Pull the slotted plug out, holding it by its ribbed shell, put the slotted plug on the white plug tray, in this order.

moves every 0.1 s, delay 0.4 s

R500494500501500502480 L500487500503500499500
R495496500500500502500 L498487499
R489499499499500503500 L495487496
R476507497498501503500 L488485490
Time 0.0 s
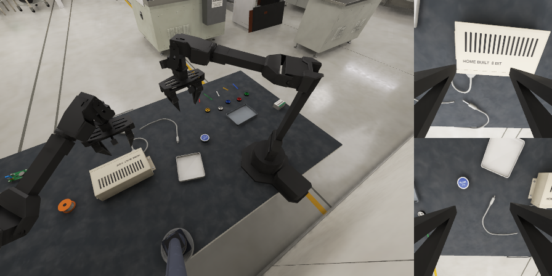C552 R481605368502600499419501441066 L423625332499600498419498442066

R462514494497502504500 L480479484
R449522492496502505500 L470477478
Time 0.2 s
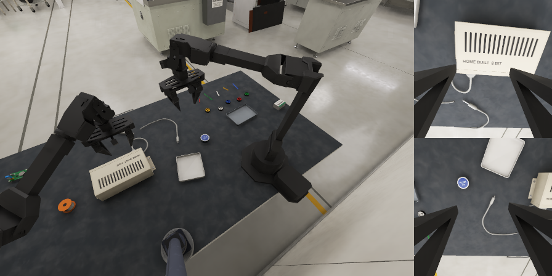C552 R481605368502600499419501441058 L423625332499600498419498442066

R440527491495502505500 L462478473
R435529490494502505500 L456480469504499499500
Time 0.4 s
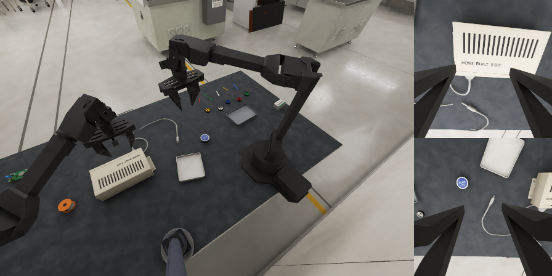C552 R479606368502600498419500441046 L423627332499600496419497442066

R432530489494502505500 L454483465
R431529487494502505500 L454486463
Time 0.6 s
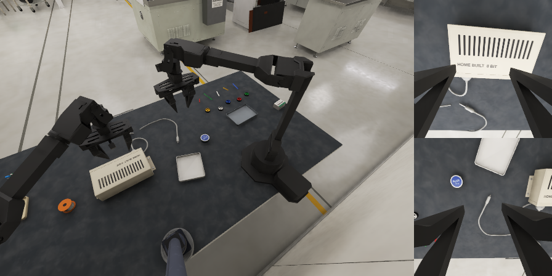C552 R474609367501600497418499443046 L421626329499600496418497443066

R431528485494502506500 L454487463
R431528486494502506500 L455488463
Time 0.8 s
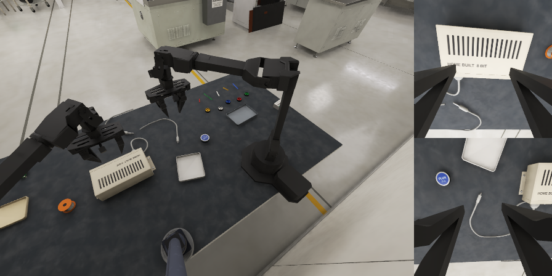C552 R465615366500600494418496443046 L415625325499600497418497443066

R431529487494502506500 L457487464
R435531487494502505500 L460487467503500500500
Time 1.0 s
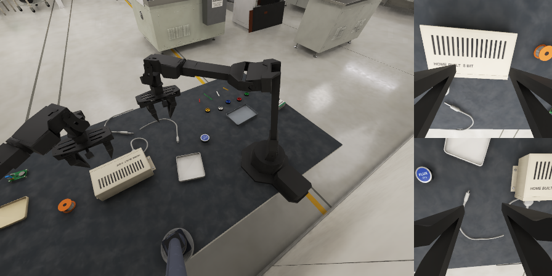C552 R455621364499600490417493445046 L408625319499600497418497442066

R442532484495502504500 L465488472
R452531482496501504500 L470488476
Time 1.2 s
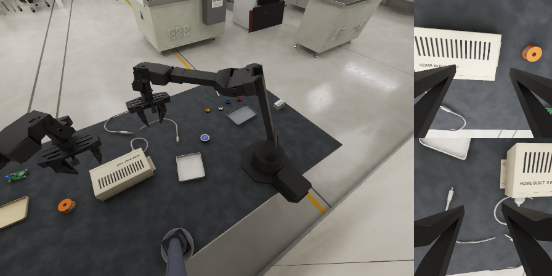C552 R444627362497599487416490446046 L402624313499600497418497442066

R462528480 L474489480
R472520482 L479488485
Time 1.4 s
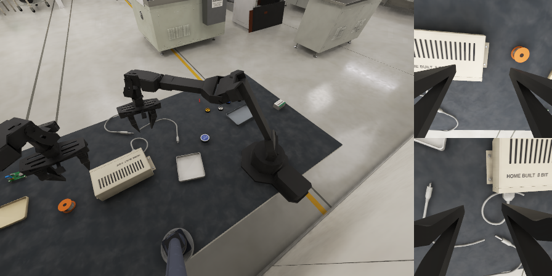C552 R434633361495599484416487448046 L395624307499600497418498442066

R480512486 L484489489
R486503491 L489490493
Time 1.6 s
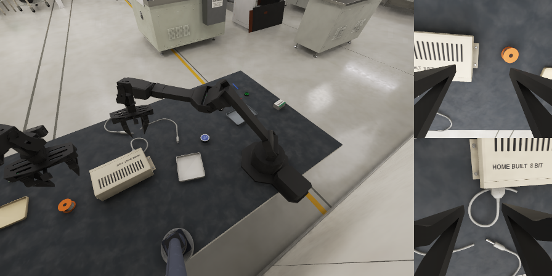C552 R425640359494598481415485450046 L390624303499600497418497443066

hold
hold
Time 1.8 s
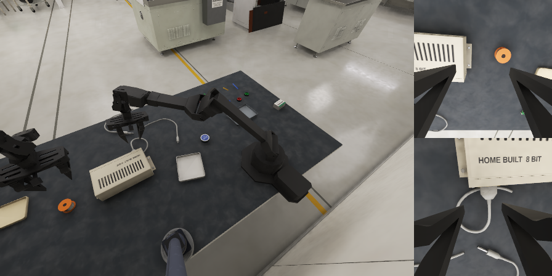C552 R420646356494598480415484450046 L386623300499600497418497443066

L498491499
R496489498
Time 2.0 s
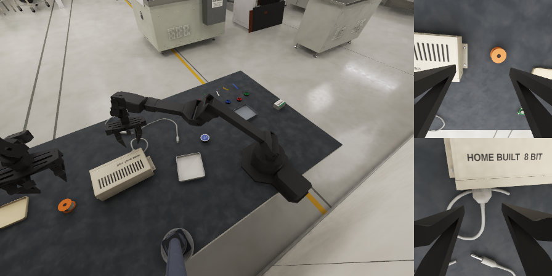C552 R417650354494598480415484449046 L384623298499600497418497443066

R497492497
R498497495501500502500
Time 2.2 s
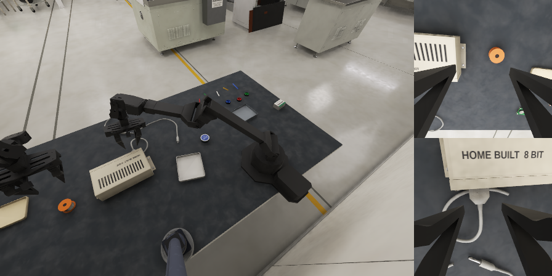C552 R417651354494598480415484449046 L383623297499600497418497442066

R500502494501500500500
R501503493501500500500
R501504493501500499500
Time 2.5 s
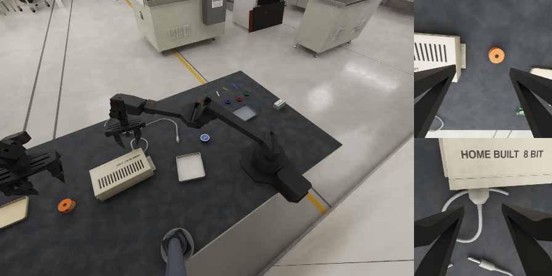C552 R416651354494598480415484449046 L383623297499600497418497442066

R502507493502500499500
R502506493502500499500
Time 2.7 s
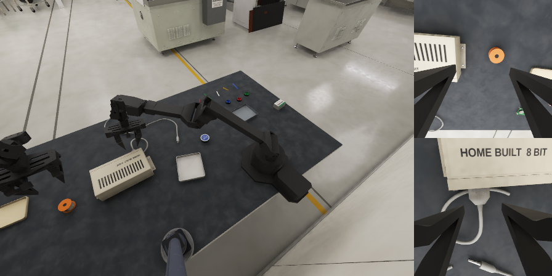C552 R417653353494598480415484450046 L383623297499600497418497442066

R501507493
R500501493501500500500
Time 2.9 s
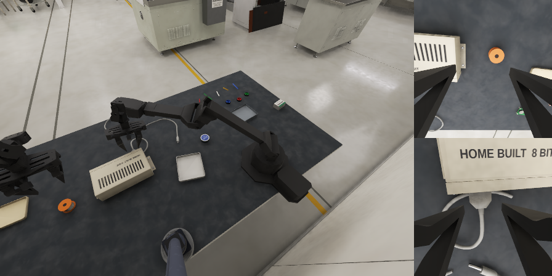C552 R417655352496598480415486449046 L383623297499600497418497442066

hold
hold
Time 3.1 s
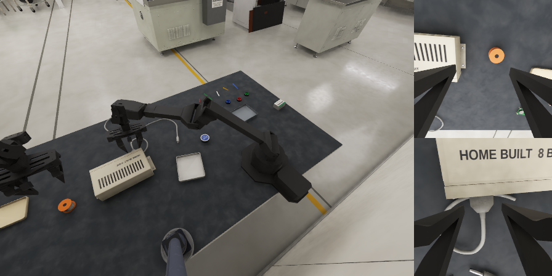C552 R418657352497598481415488450046 L383623297499600497418497442066

hold
R498493498500500501460
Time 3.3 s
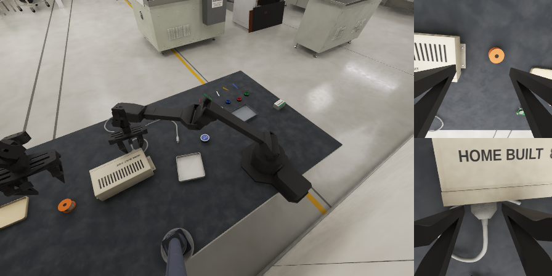C552 R418660351498598482414489449046 L383623297499600497418497442066

R498493498500500501460
R498493498500500502460
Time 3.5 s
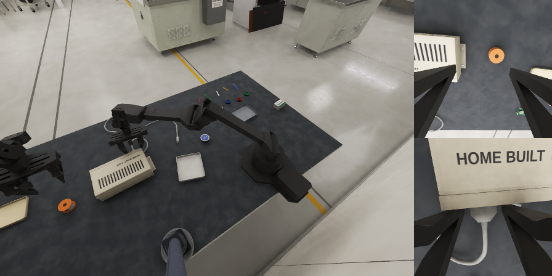C552 R418660351499598482414490449046 L383623297499600497418497442066

hold
R498491499
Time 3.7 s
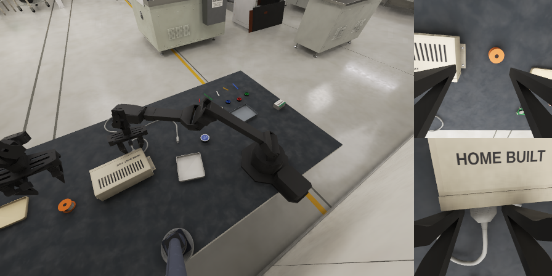C552 R418660351499598482414490449045 L383623297499600497418497442066

R496490506501501503500
R494489518502503504500
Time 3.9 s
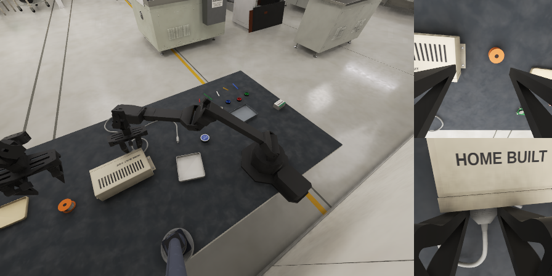C552 R418661350499598482414490450030 L383623297499600497418497442066

R491487530503506506500
R490485542504508507500
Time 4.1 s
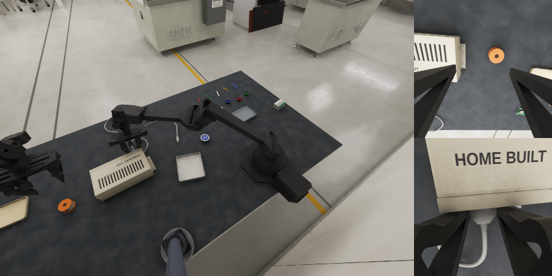C552 R418661350499598482414490450030 L383623297499600497418497442066

R488484552504509508500
R488483560505511509500
R488482565505512510500
R489481568
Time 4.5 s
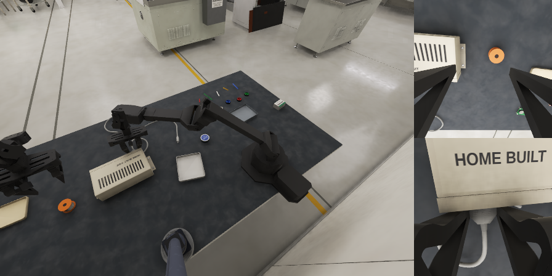C552 R418661350499598482414490450030 L383623297499600497418497442066

R489481569506513511500
hold
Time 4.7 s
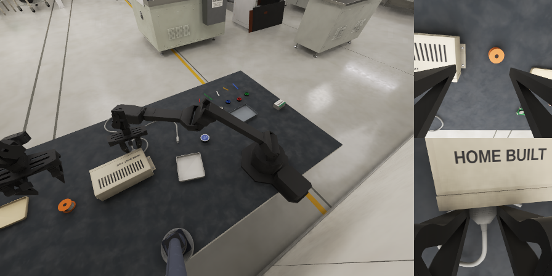C552 R418661351499598482414490450030 L383623297499600497418497442066

hold
R497480543
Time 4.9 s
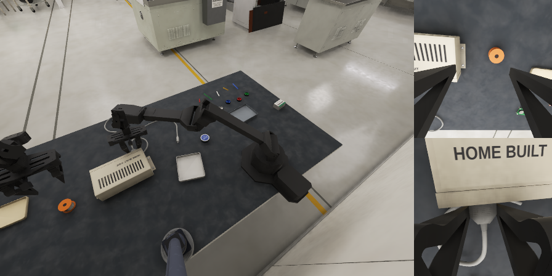C552 R418661351499598482414490450030 L383623297499600497418497442066

hold
hold
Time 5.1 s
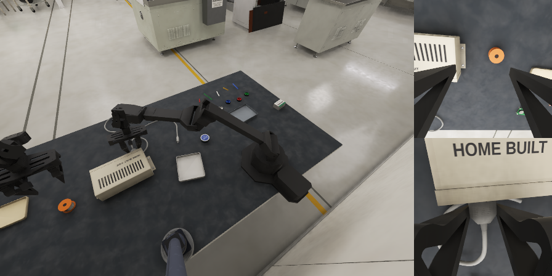C552 R417661354496599484414488451030 L383623297499600497418497442066

hold
hold
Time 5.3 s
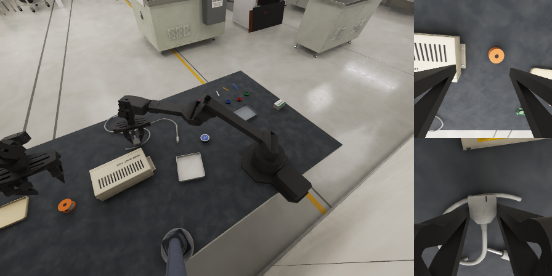C552 R416661369491599488410487459030 L383623297499600497418497442066

hold
R499473500501500504500
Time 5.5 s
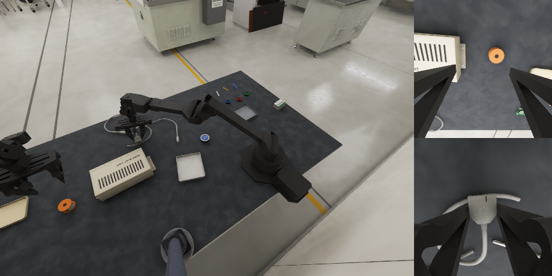C552 R417661370491599488409487460030 L383623297499600497418497442066

R505464500
R515449500503499503500
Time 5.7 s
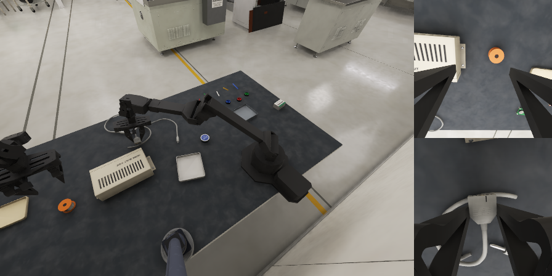C552 R416661369491599488410487459030 L383623297499600497418497442066

R525436500505498504500
R539440498506498504500
R551453493506497504500
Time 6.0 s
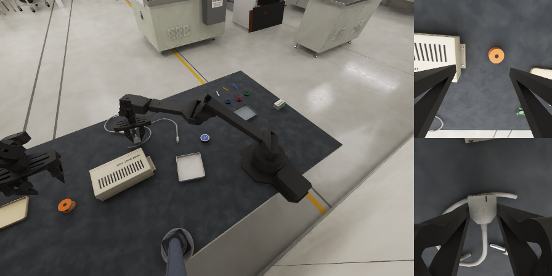C552 R416661368491599488410487459030 L383623297499600497418497442066

R558469485506497503500
R561480476506497503500
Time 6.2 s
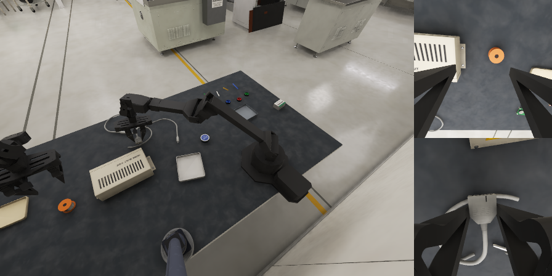C552 R419659368493599488410488459030 L383623297499600497418497442066

R560485468506497503500
R558488463506497503500
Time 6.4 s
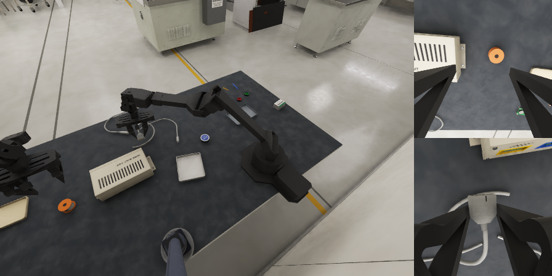C552 R424651368493599490410490458030 L383623297499600497418497442066

R555490461506497502500
R553492461505497502500
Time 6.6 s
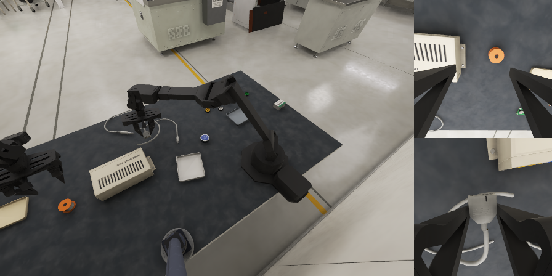C552 R434648367493600493410491457030 L383623297499600497418497442066

R553492461505497502500
R553492461505498502500
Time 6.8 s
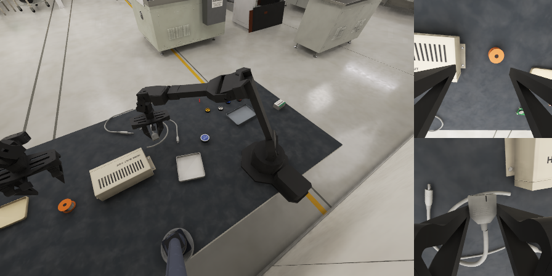C552 R444648363494600496411493455030 L383623297499600497418497442066

R554492460505498502500
R553493460505497502500
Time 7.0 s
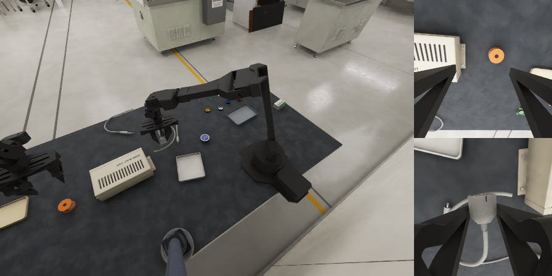C552 R453648357495600499411495454030 L383623297499600497418497442066

R548494464505497502500
R540495470
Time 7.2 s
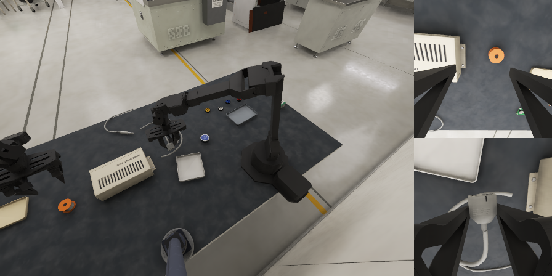C552 R462648351496600501412497453030 L383623297499600497418497442066

R529496479503498502500
R519496487
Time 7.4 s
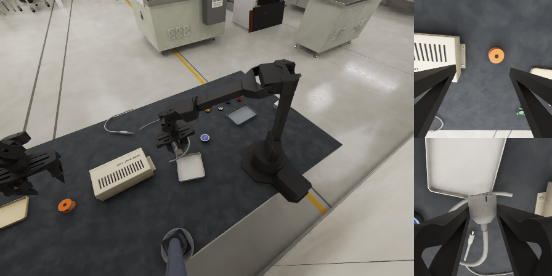C552 R471648345496600504412498452030 L383623297499600497418497442066

R510495493
hold
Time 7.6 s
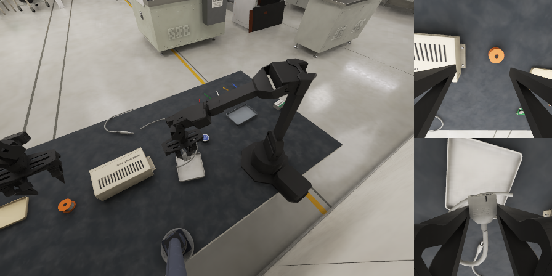C552 R479648339497600506413500451030 L383623297499600497418497442066

hold
hold
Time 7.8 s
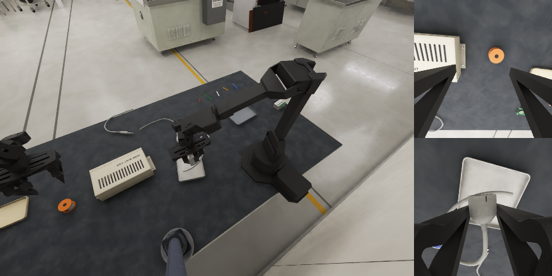C552 R485649335497600508413501450030 L383623297499600497418497442066

R498502499499499502500
R497511500498499500500
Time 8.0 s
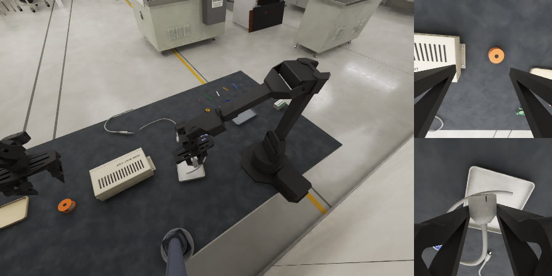C552 R488649333497600509414502450030 L383623297499600497418497442066

R495519501
R492524502497499499500
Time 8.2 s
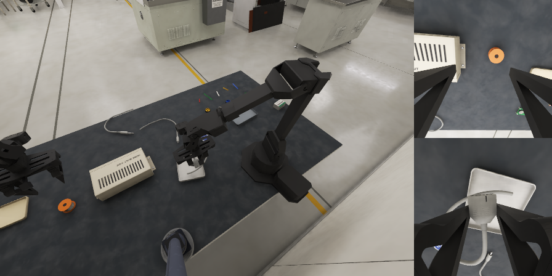C552 R488649333497600509414502450030 L383623297499600497418497442066

R486521503
R481516504498500502500
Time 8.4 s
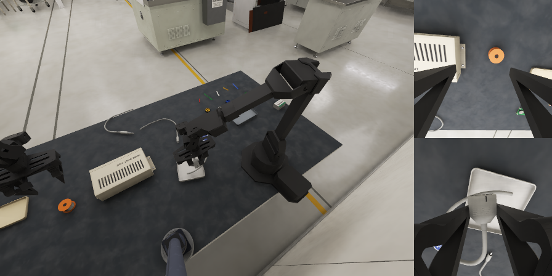C552 R488650333496600509414501449030 L383623297499600497418497442066

R478511505
R477508505
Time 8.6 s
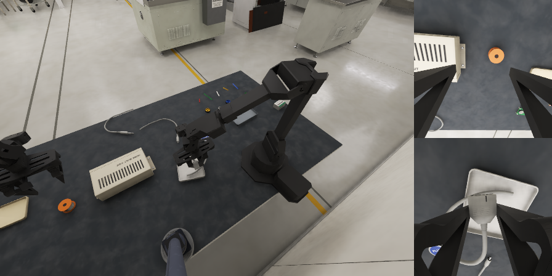C552 R487653333498600508414502449030 L383623297499600497418497442066

R480507505499500503500
R483505504
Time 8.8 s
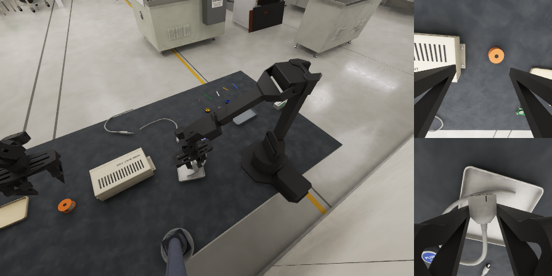C552 R486657334499600506415502448030 L383623297499600497418497442066

R487502503
hold
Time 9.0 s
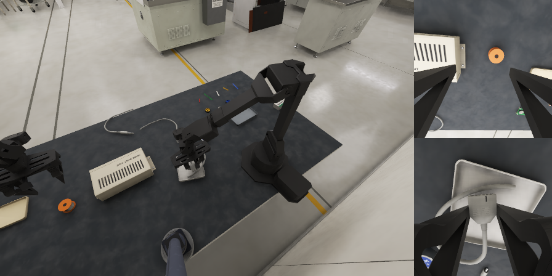C552 R484660334498600506414502448030 L383623297499600497418497442066

hold
hold
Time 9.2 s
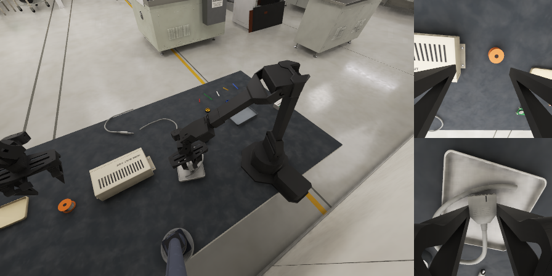C552 R482662335498600506415501448030 L383623297499600497418497442066

R493495500500500502513
hold
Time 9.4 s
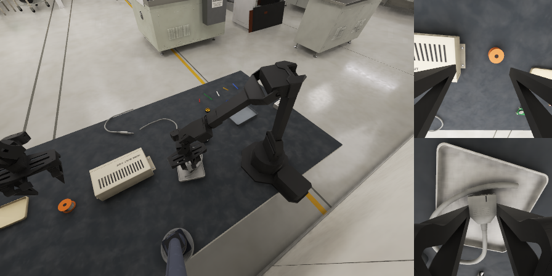C552 R481663335498600506415501448030 L383623297499600497418497442066

hold
hold
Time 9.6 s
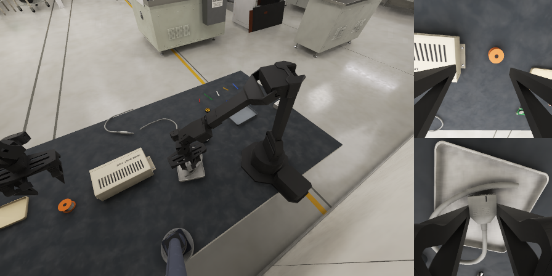C552 R481663336498600506415501448030 L383623297499600497418497442066

R494493500
R495483499499500503500
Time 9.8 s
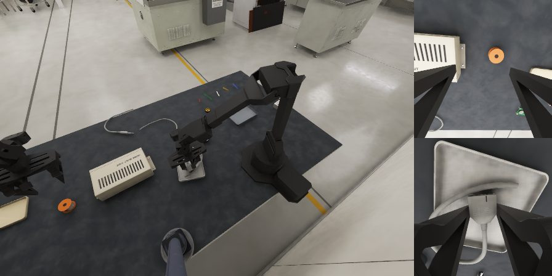C552 R480663335498600506415501448035 L383623297499600497418497442066

R496471498499499504500
R496457500
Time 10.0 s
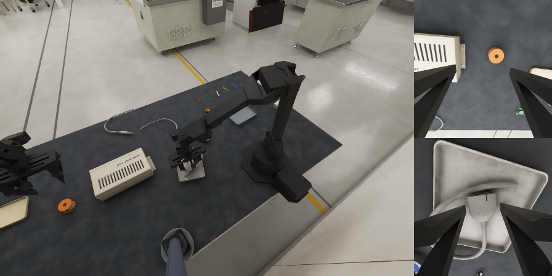C552 R480663336498600506415501448043 L383623297499600497418497442066

R496447502499500505500
R499441506
R502439510
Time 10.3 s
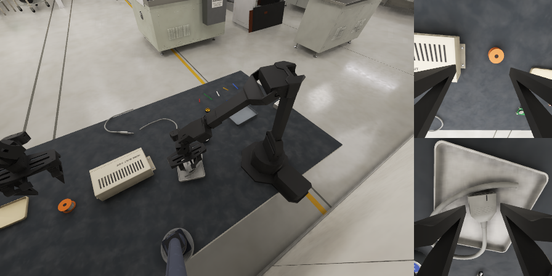C552 R481662336499600506415502448043 L383623297499600497418497442066

R504442512
R505448512
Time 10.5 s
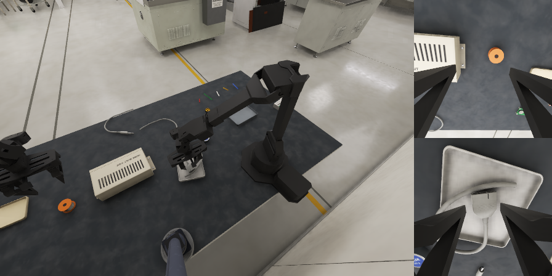C552 R481659335498600505415501448043 L383623297499600497418497442066

R504457510
R503466508
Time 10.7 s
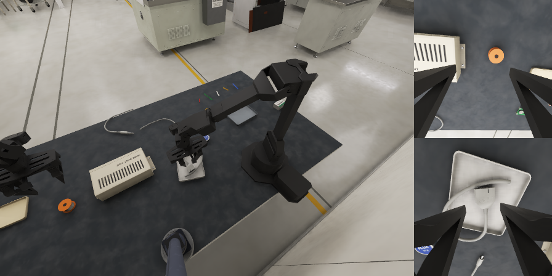C552 R482651336498600505415501447043 L383623297499600497418497442066

R500475505
hold
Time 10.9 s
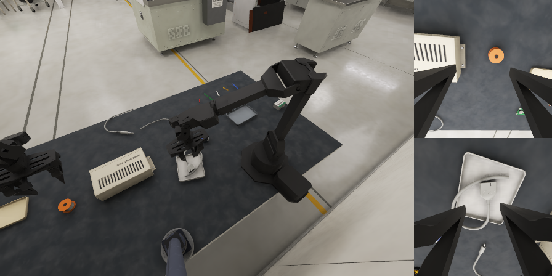C552 R483643338497600505415501448043 L383623297499600497418497442066

hold
hold
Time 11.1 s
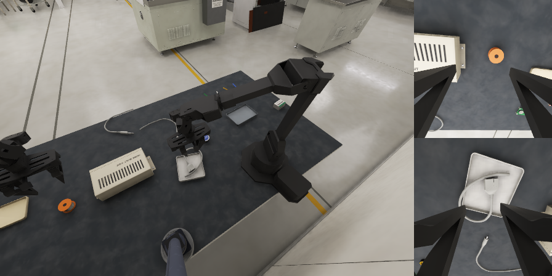C552 R484638339497600505415500448043 L383623297499600497418497442066

hold
hold
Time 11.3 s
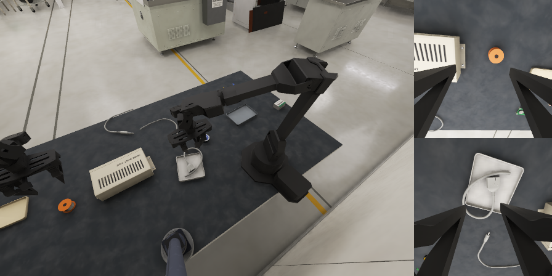C552 R485635340498600505415501448043 L383623297499600497418497442066

hold
hold
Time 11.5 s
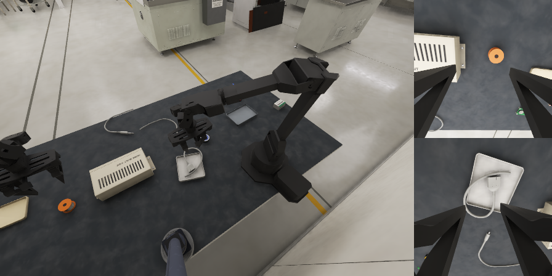C552 R485634340498600505415501448043 L383623297499600497418497442066

hold
hold
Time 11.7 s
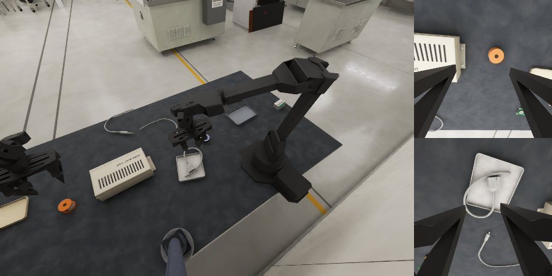C552 R485634340498600505415501448043 L383623297499600497418497442066

hold
hold
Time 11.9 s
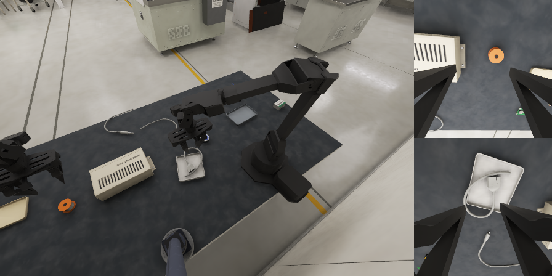C552 R485634340498600505415501448043 L383623297499600497418497442066

hold
hold
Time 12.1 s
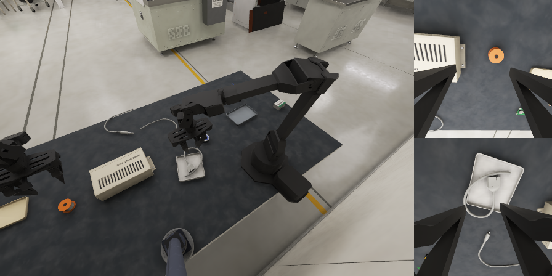C552 R485634340498600505415501448043 L383623297499600497418497442066

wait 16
R496490501500500503500
done
